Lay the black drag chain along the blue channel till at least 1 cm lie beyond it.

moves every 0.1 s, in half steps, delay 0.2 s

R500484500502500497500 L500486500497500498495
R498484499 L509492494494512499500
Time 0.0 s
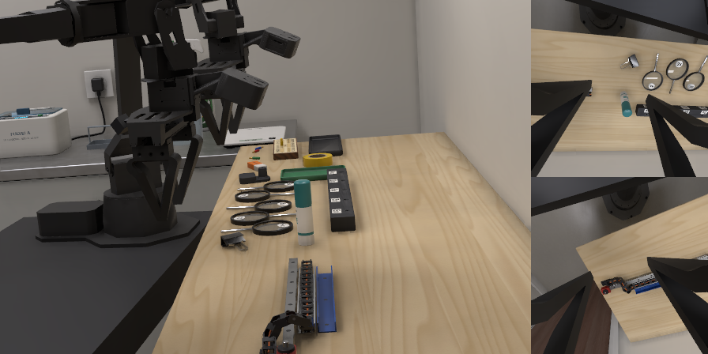C512 R472557486499600499519501598066 L484552563499600501519499598066

R498484496 L521502482491530499488
R493484493 L535514470486550500500
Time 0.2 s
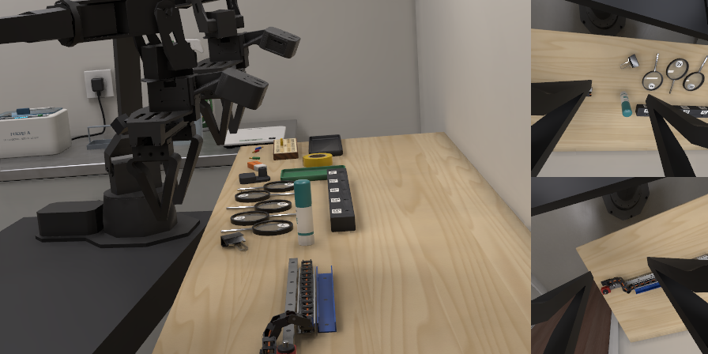C512 R472557486499600499519501598066 L484552563499600501519499598061

R489484488 L548526457485564502493
R483482482 L553532453482572503500
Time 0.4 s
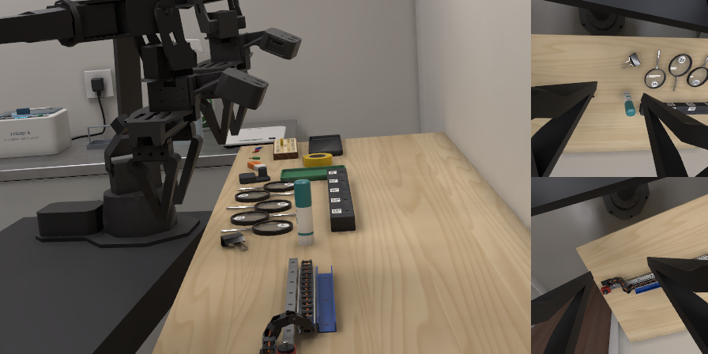C512 R472558486499600499519501598066 L485552562499600500528501596054

R481476481 L552538450481576504493
R481470478 L551540452479576503500
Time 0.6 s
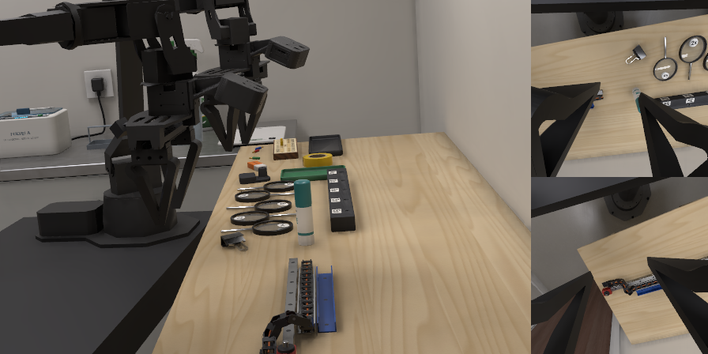C512 R471559485498600498519502598066 L488555559497600497546504589047

R482468479 L550542454479576503493
R485470479 L547544456480576502500
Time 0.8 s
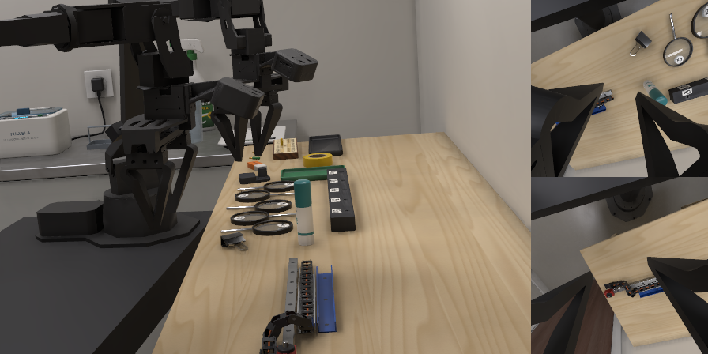C512 R470559484497600498519503598066 L492559556494600493564509576040

R489470484 L545546458482576503493
R494472487 L543548458482576503500
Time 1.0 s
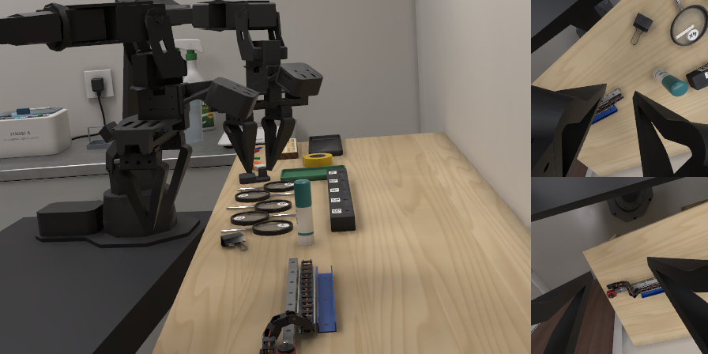C512 R468559483497600498519503598066 L495563553491599490579513560033

R496472491 L542548460481576504497
L539550461482568503500
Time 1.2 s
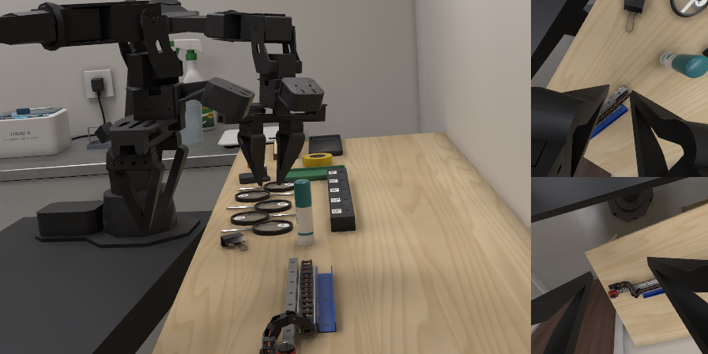C512 R467559482498600498519503598066 L499569549486598488592517535026

L537550464485552502500
L532550468490534501500
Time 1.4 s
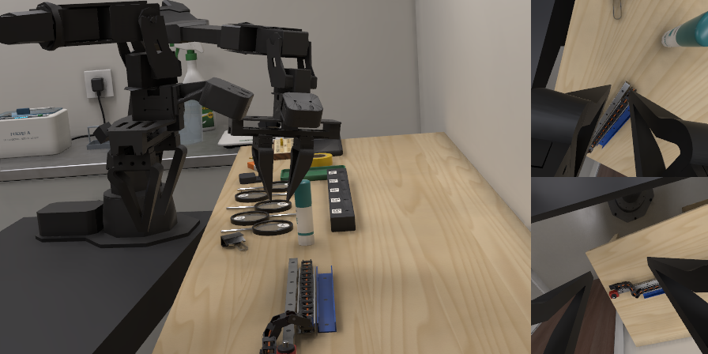C512 R467559482497600498519503598066 L501573547483598487596519519023

L530546471
L522532476
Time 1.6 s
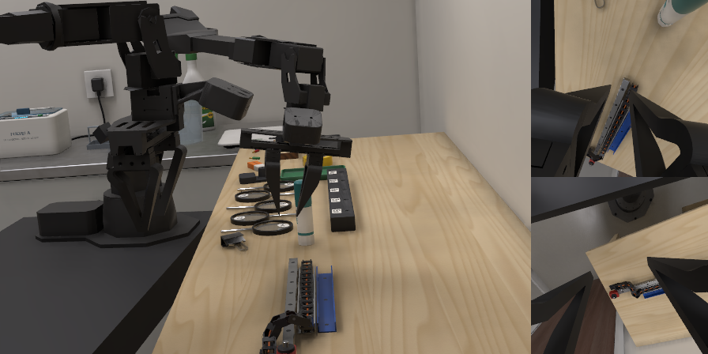C512 R467559482497600498519503598066 L503578545480597487598521504023

L516514482
hold
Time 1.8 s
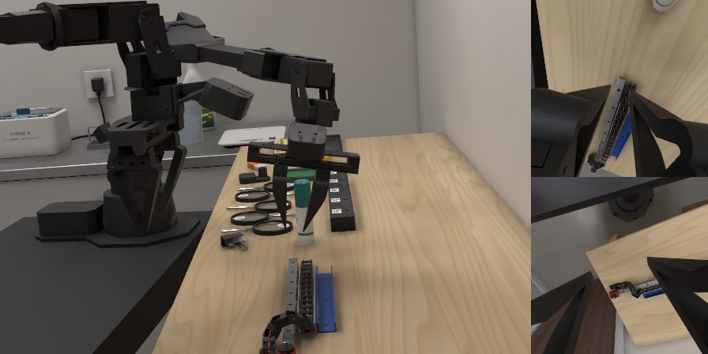C512 R467559482497600498519503598066 L505582543479597488598521500023

L508490491
hold
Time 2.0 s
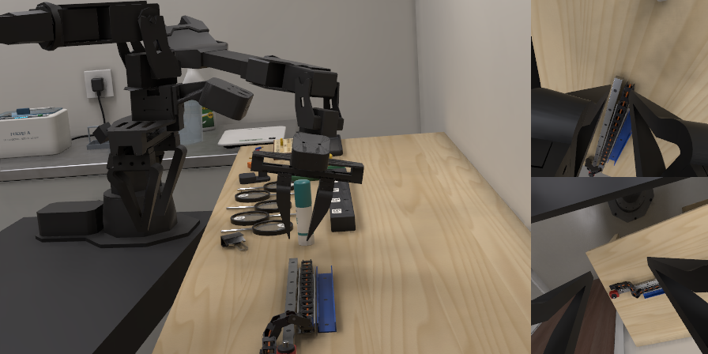C512 R467559482497600498519503598066 L506585542479597488598521500023

hold
hold
L513496487493500496500
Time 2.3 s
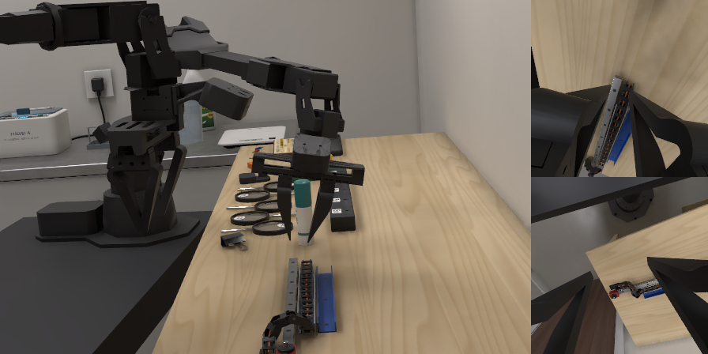C512 R467559482497600498519503598066 L506585542479597488598521500023

L518506478492498495500
L519514477490498494500
L518518478492496495500
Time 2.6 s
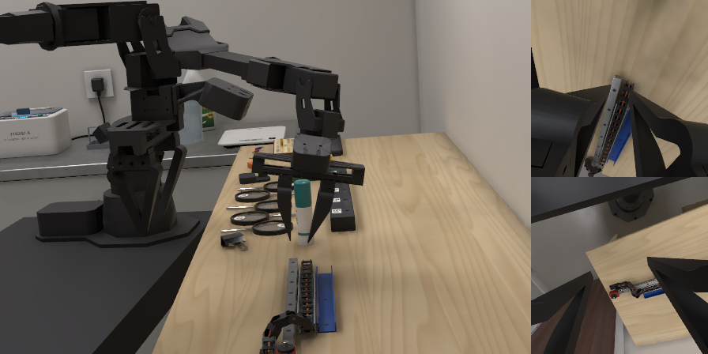C512 R467559482497600498519503598066 L506585542479597488598521499023

L514518485
L510520492497498498500
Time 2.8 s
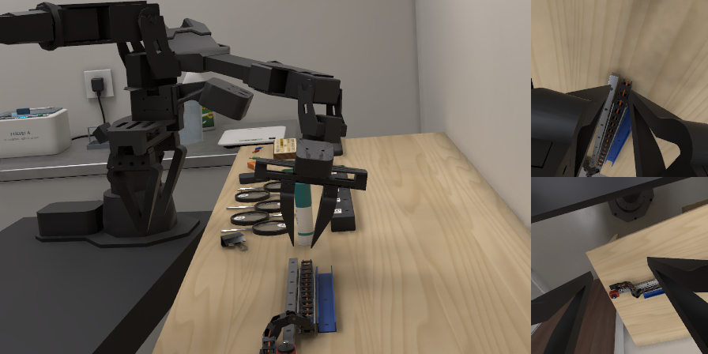C512 R467559482497600498519503598066 L507587541480597486598520500023

L508520495
L506518499500500500500
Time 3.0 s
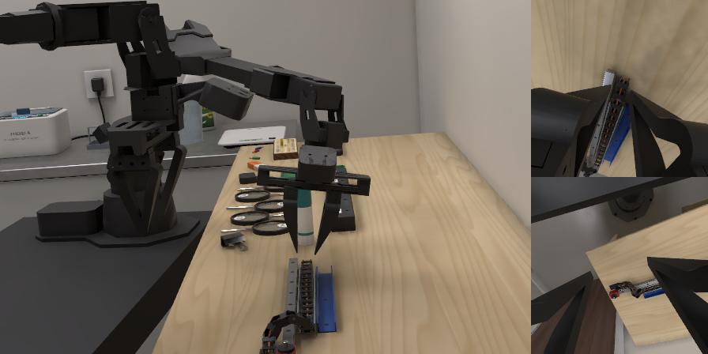C512 R467559482497600498519503598066 L508590539481597484598519500023

L506512499
L503504499
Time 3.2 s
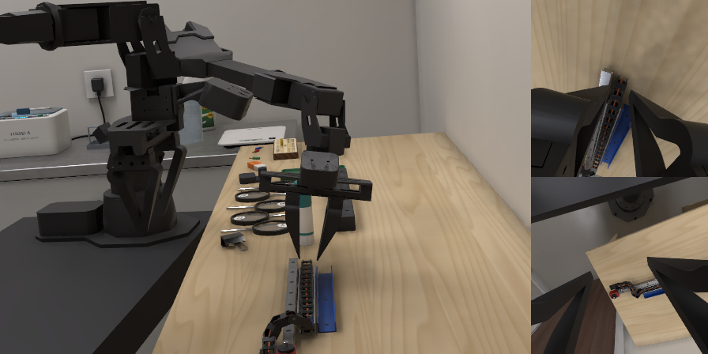C512 R467559482497600498519503598066 L509591539481597484598519501023

hold
hold
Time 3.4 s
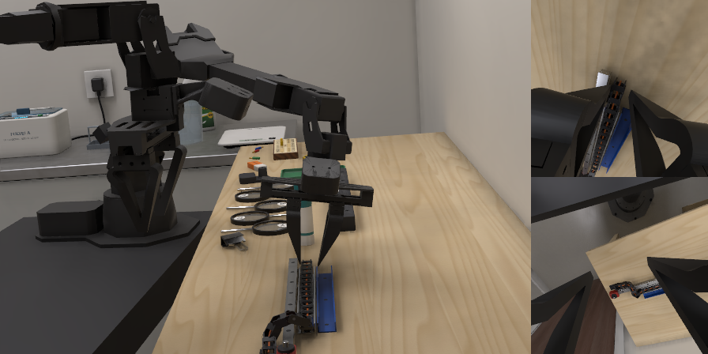C512 R467559482497600498519503598066 L509593539481597485598519501023

L504494498498500499477
hold
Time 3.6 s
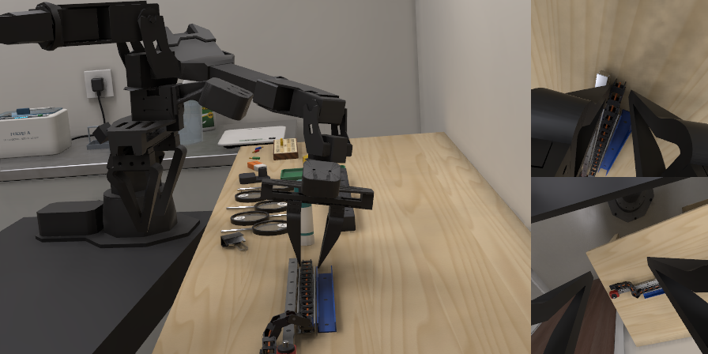C512 R467559482497600498519503598066 L509593539481597485598519501023

hold
hold
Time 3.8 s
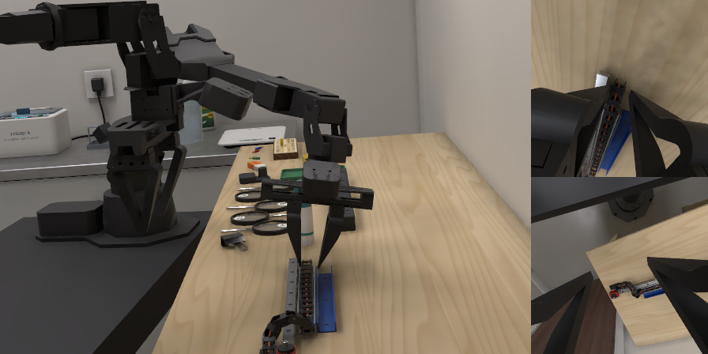C512 R467559482497600498519503598066 L509593539481597485598520501013

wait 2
L505474496495498497500
L506450494491496492500
L506414487482492487500
L507376478473488479500
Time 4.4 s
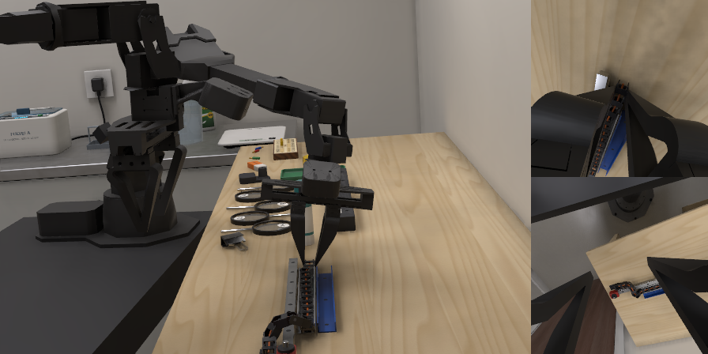C512 R467559482497600498519503598066 L509593539481597485598520501012

L507336462460482470500
L510312447450480464500
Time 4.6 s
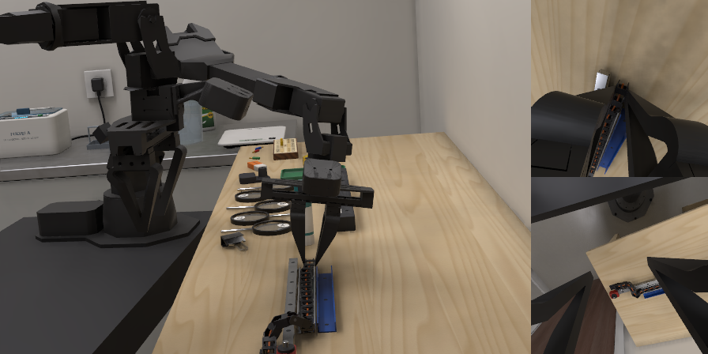C512 R467559482498600498519503598066 L509592539482597484598518503012

L508308432445478460500
L507312422445478460500
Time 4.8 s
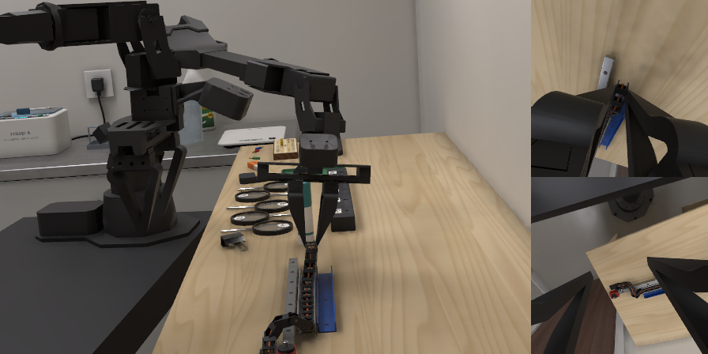C512 R467559482498600498519503598066 L510583536490596475599512506012

L503316412444480458500
L501314404442484454500
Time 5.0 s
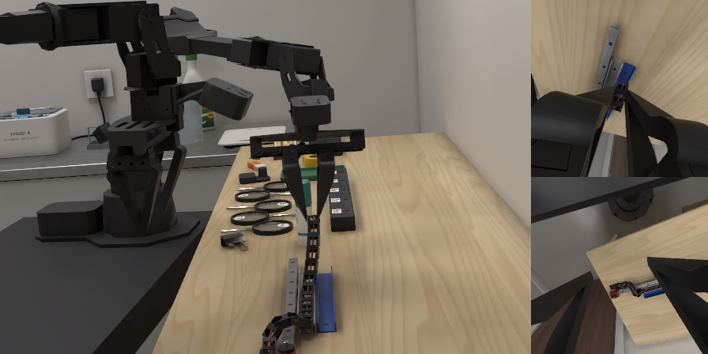C512 R467559482498600498519503598066 L511572531500593463599504512012

L500312394440486448500
L496314389441490447500
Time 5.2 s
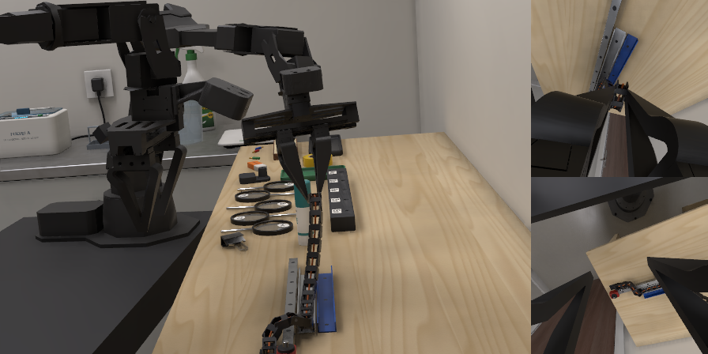C512 R467559482498600498519503598066 L512564524511588453598497517012

L493324391445492449500
L490342399449494454500
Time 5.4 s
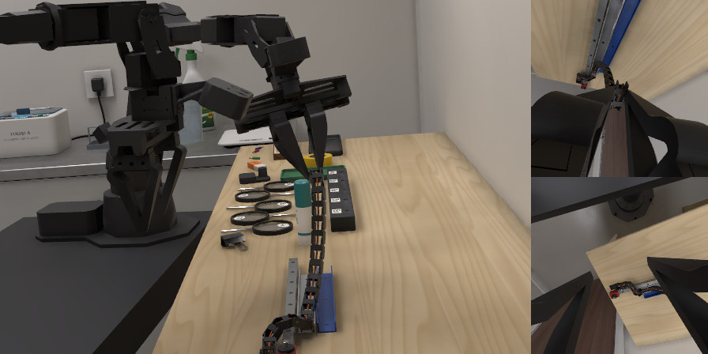C512 R467559482498600498519503598066 L513552514526576441596485524012

L490378414460494463500
L493418432470496472500
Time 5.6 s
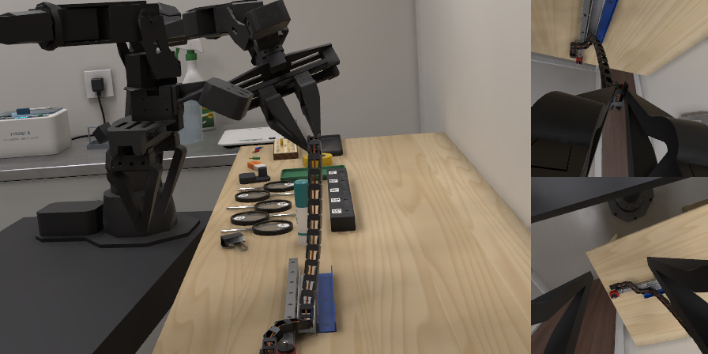C512 R467559482498600498519503598066 L512542507535567434594478527012

L494444456
hold
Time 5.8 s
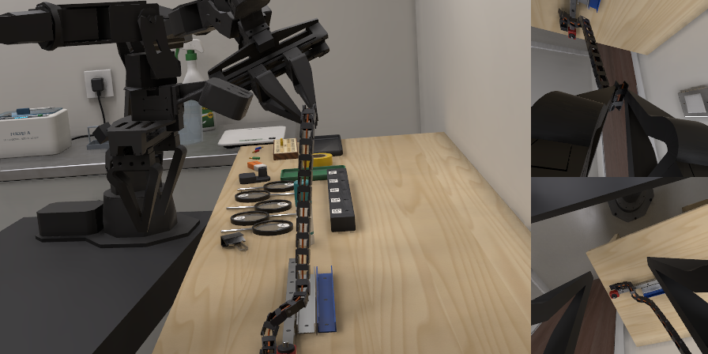C512 R467559482498600498519503598066 L512535501542557429591472531012

hold
L499470494
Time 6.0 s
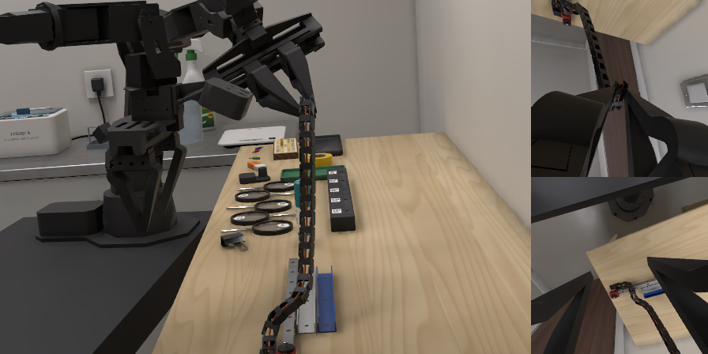C512 R467559482498600498519503598066 L511533498544553427590470532012

hold
hold
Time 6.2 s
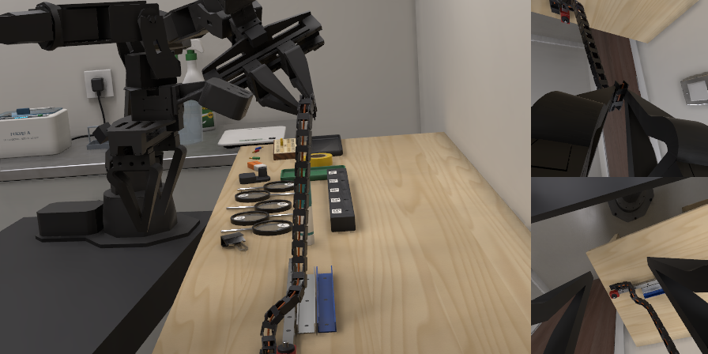C512 R467559482498600498519503598066 L511533497544552427589469533012

hold
hold
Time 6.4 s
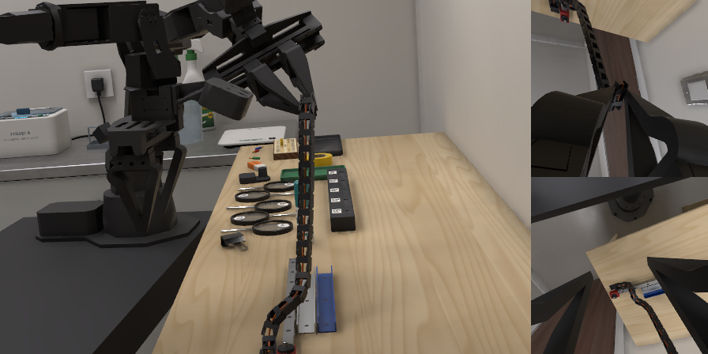C512 R467559482498600498519503598066 L512533497545552427589469533012

hold
hold
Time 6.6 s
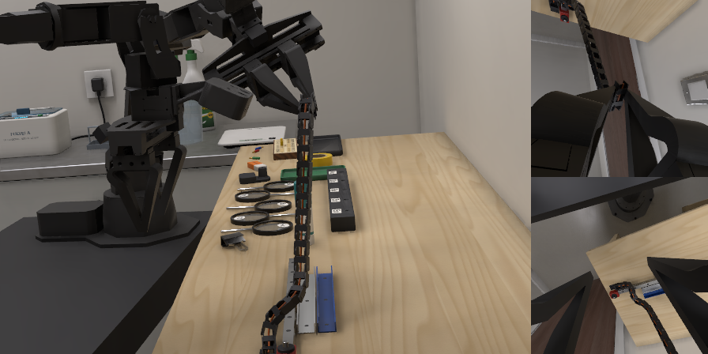C512 R467559482498600498519503598066 L512533497545552427589469533012

L508488503
L519504507495500497500
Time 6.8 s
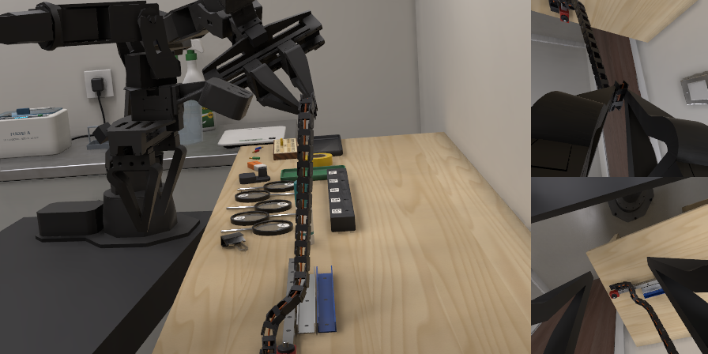C512 R467559482498600498519503598066 L512533497545552427589469533012

L530524516497500498500
L535536527500500500500
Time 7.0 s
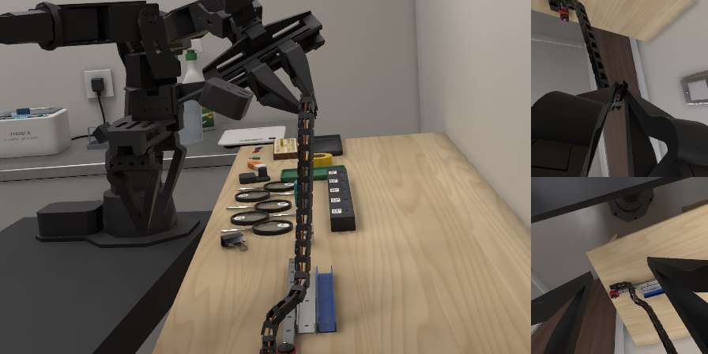C512 R467559482498600498519503598066 L512533497544551426589469533012

L526542538506500506500
L515544547510502514500
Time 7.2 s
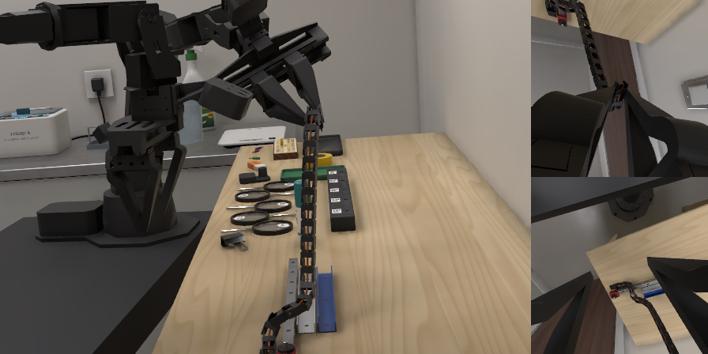C512 R467559481498600498519503598066 L514538497544552427589469532012

L503542559516504520500
L497540569518506523500
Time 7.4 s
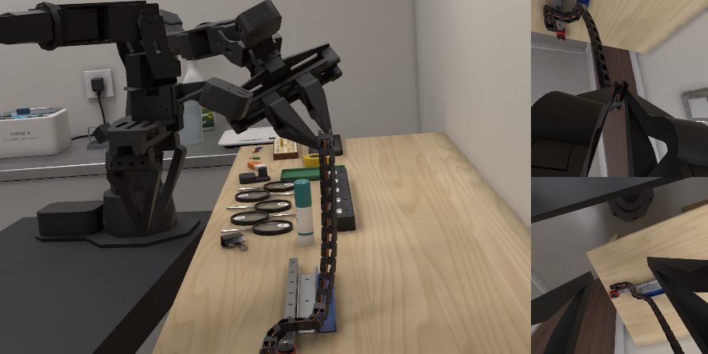C512 R467559481498600498519503598066 L516545499543556429590470531012

L493534576520506524500
L492526577522508525500
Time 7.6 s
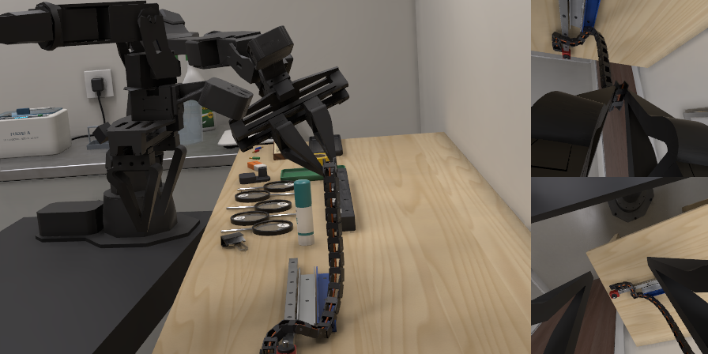C512 R467559481498600498519503598066 L517554503538564433593474527012

L494522574522510525500
L497522572525512525500
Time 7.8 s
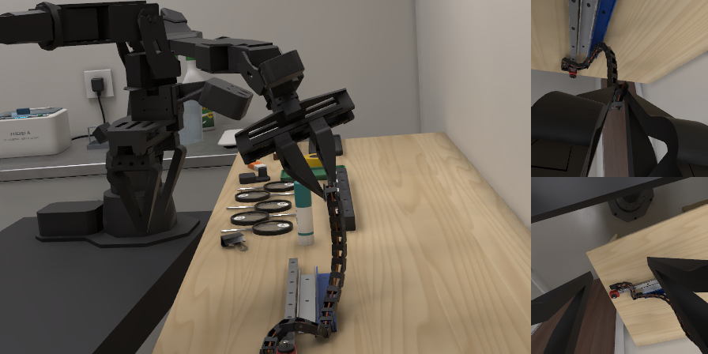C512 R467559481498600498519503598066 L516561508531572438595480524012

L500522571527512524500
L502532568530514524500
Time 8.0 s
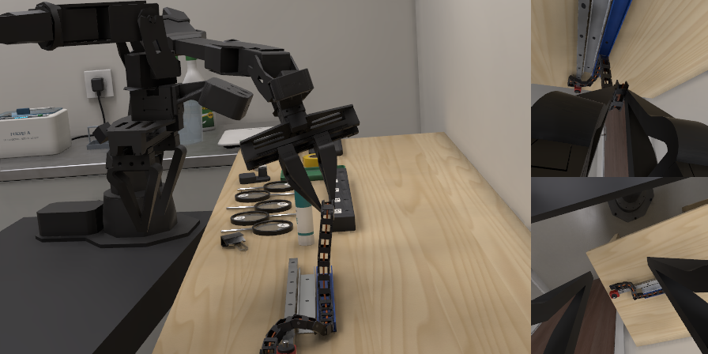C512 R467559481498600498519503598066 L515567514523579443597485519012

L504542564532514525500
L506554563532514525500
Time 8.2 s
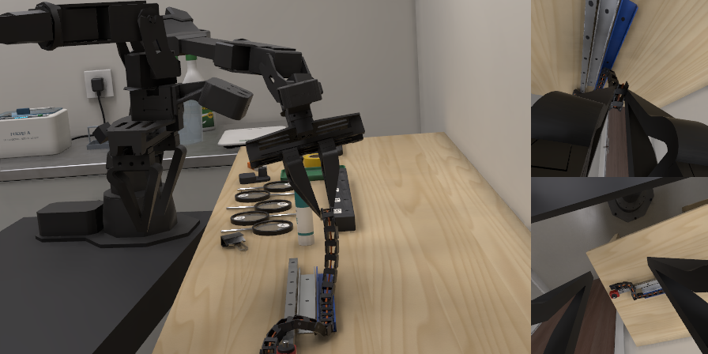C512 R467559481498600498519503598066 L515570520515585449599491515012

L506552558529514521500
L506548554524512518500
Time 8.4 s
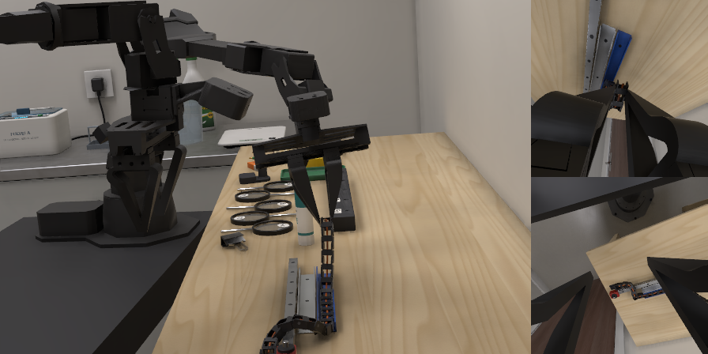C512 R467559481498600498519503598066 L515575525507590457599497510012

L505540548520510513500
L505536545515508510500
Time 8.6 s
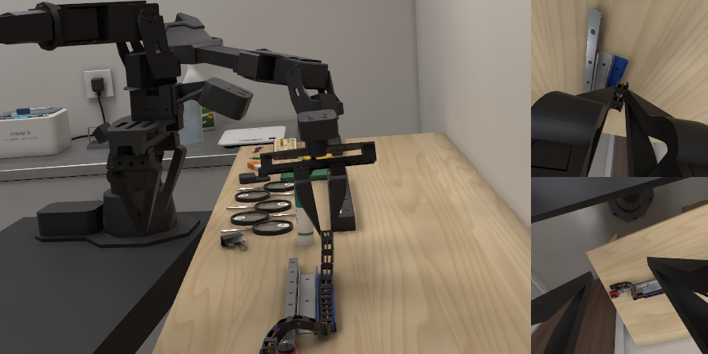C512 R467559481498600498519503598066 L515581530500594466600502506012

L503536537512508507500
L501538532508506505500
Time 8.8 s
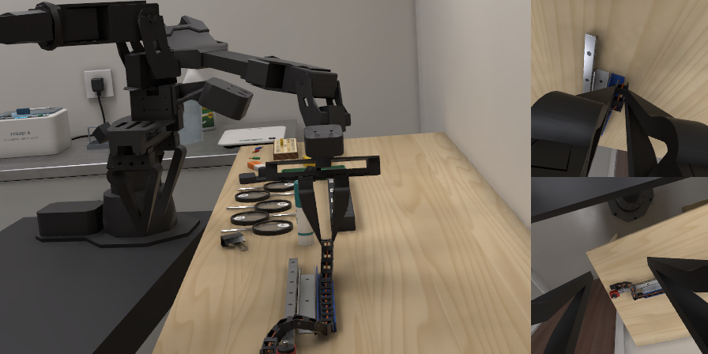C512 R467559481498600498519503598066 L515584534495596471600506503012

L501536524507504504500
L502530515
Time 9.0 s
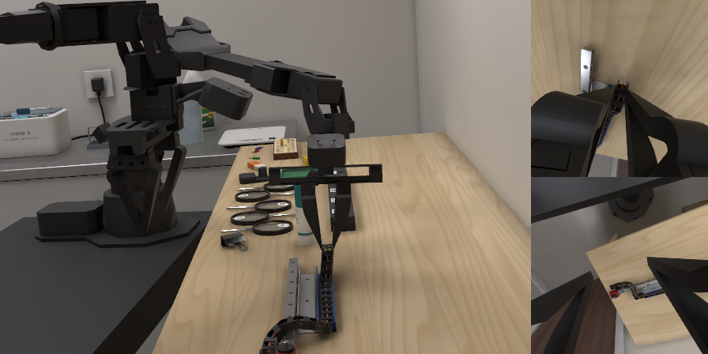C512 R467559481498600498519503598066 L515588536493596474600508501012

L504520509
hold
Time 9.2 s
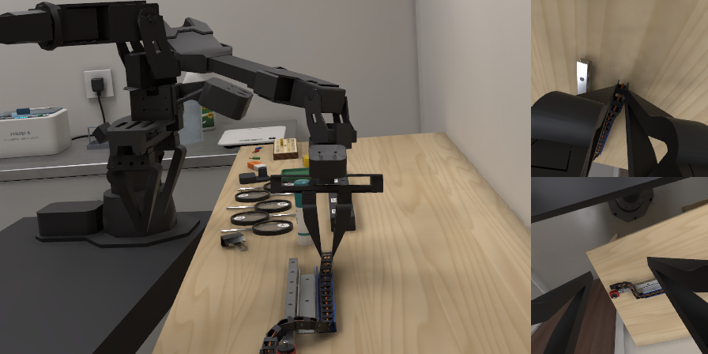C512 R467559481498600498519503598066 L515591538491597477600509500012

hold
hold
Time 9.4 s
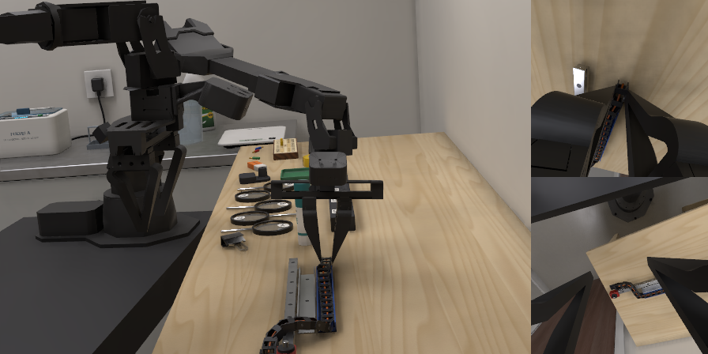C512 R467559481498600498519503598066 L515593539491597477600510500012

L503496502498498499521
hold
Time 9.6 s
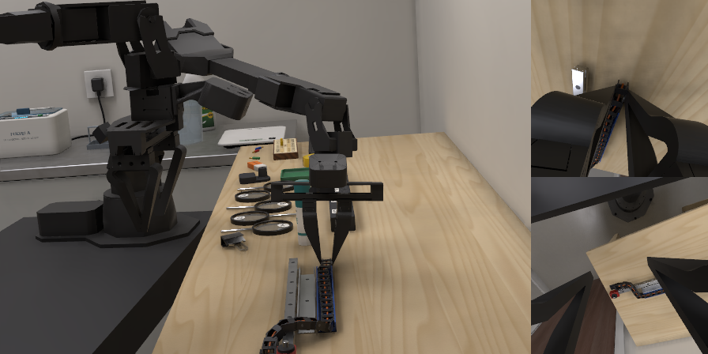C512 R467559481498600498519503598066 L515593539491597477600510500012

hold
L506494501
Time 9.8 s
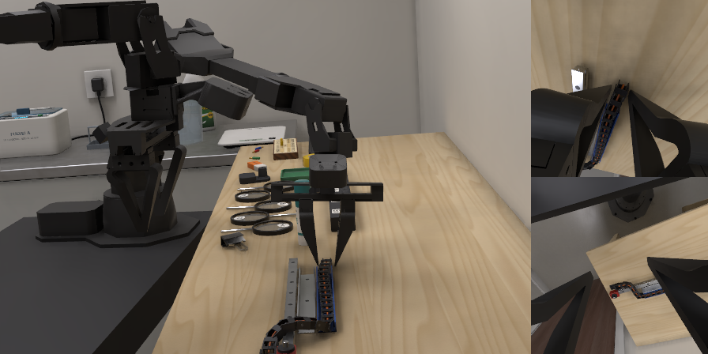C512 R467559481498600498519503598066 L515593539490597477600510500031

L506492501
L506476501498500496500
L506456501496500495505
L505422503493500493500
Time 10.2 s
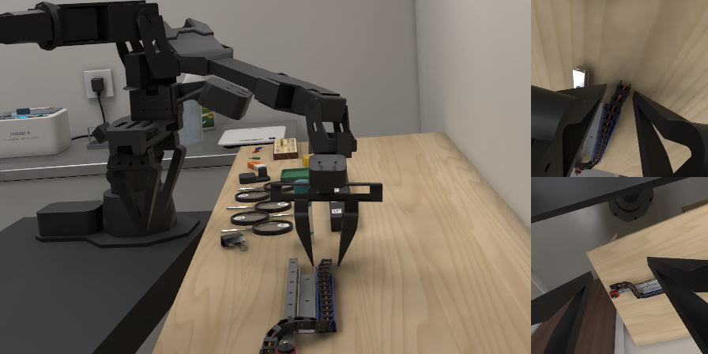C512 R467559481498600498519503598066 L515593539490597477599510501033

L503384502491500492515
L493342500
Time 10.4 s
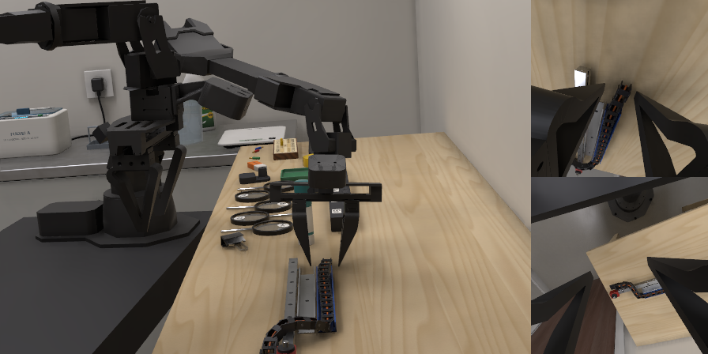C512 R467559481498600498519503598066 L514593539490597478599511500037

L477314495486498491510
L457314494
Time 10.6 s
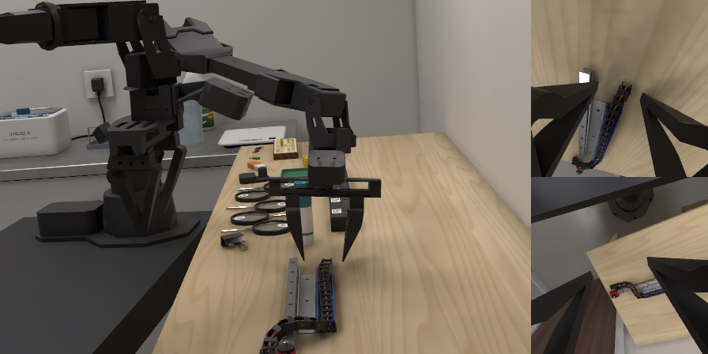C512 R467559481498600498519503598066 L514590540489597479599511500051

L442328494486502491505
L441352496
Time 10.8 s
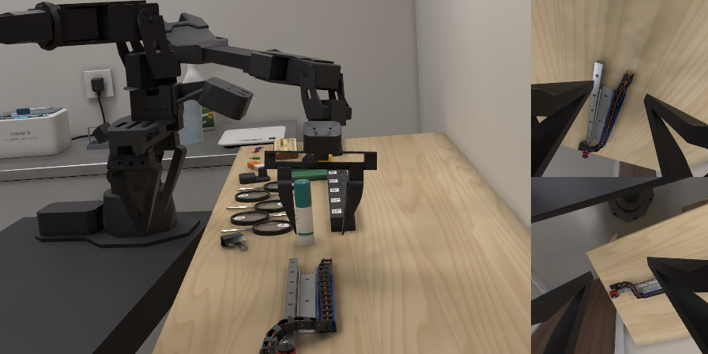C512 R467559481498600498519503598066 L512580540490597478599511501061

L451376500489502491500
L467402500
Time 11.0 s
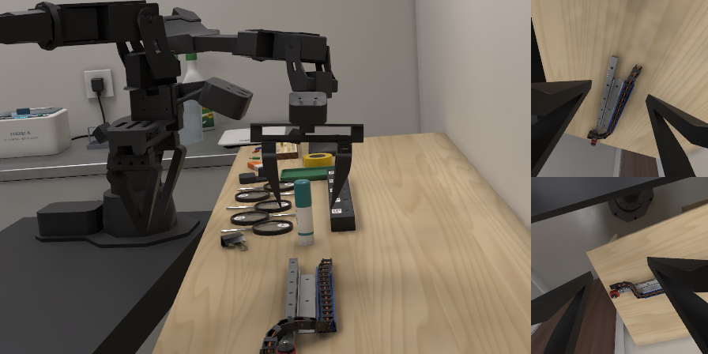C512 R467559481498600498519503598066 L508571540490597477599511501066

hold
hold
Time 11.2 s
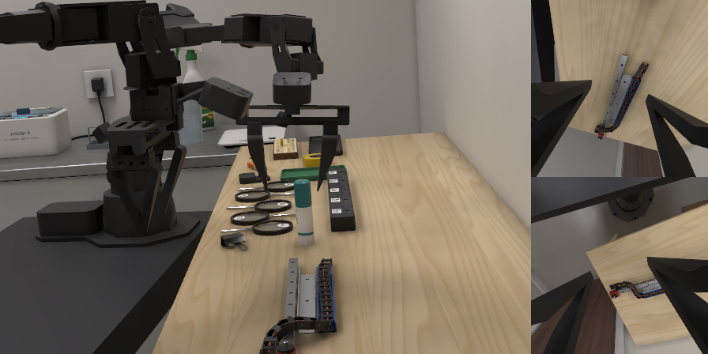C512 R467559481498600498519503598066 L504565540490597477599511500066

hold
hold
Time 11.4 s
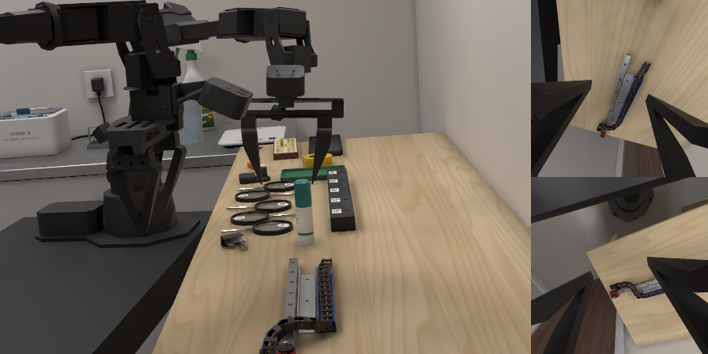C512 R467559481498600498519503598066 L503564540490597477599510500066

hold
hold
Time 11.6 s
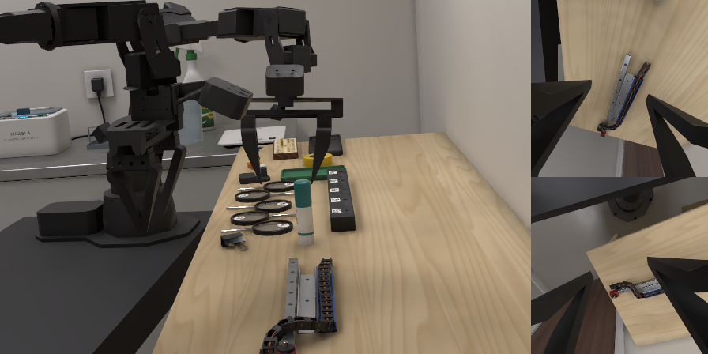C512 R467559481498600498519503598066 L503564540490597477599510500066

hold
hold
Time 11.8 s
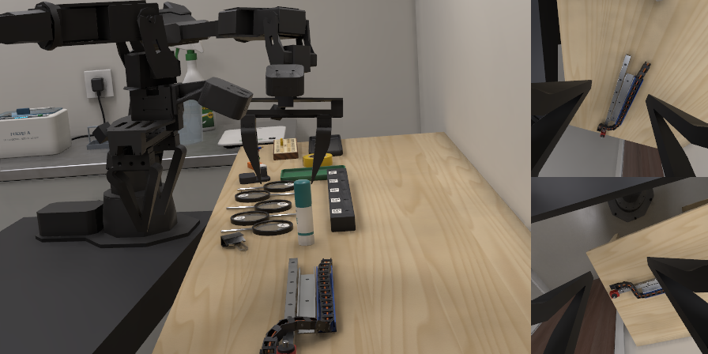C512 R467559481498600498519503598066 L503564540490597477599510500066

hold
hold
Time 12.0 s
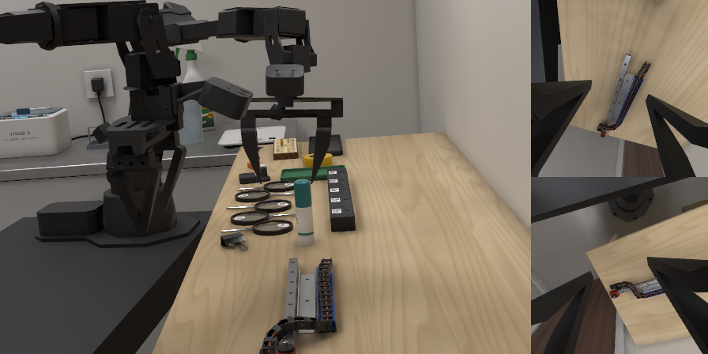C512 R467559481498600498519503598066 L503564540490597477599510500066

hold
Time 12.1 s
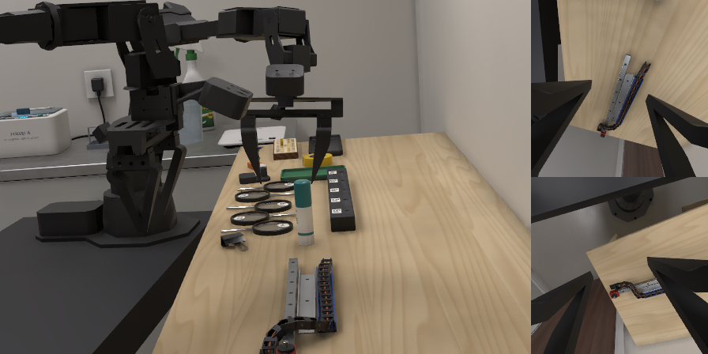C512 R467559481498600498519503598066 L503564540490597477599510500066

hold
hold
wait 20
done
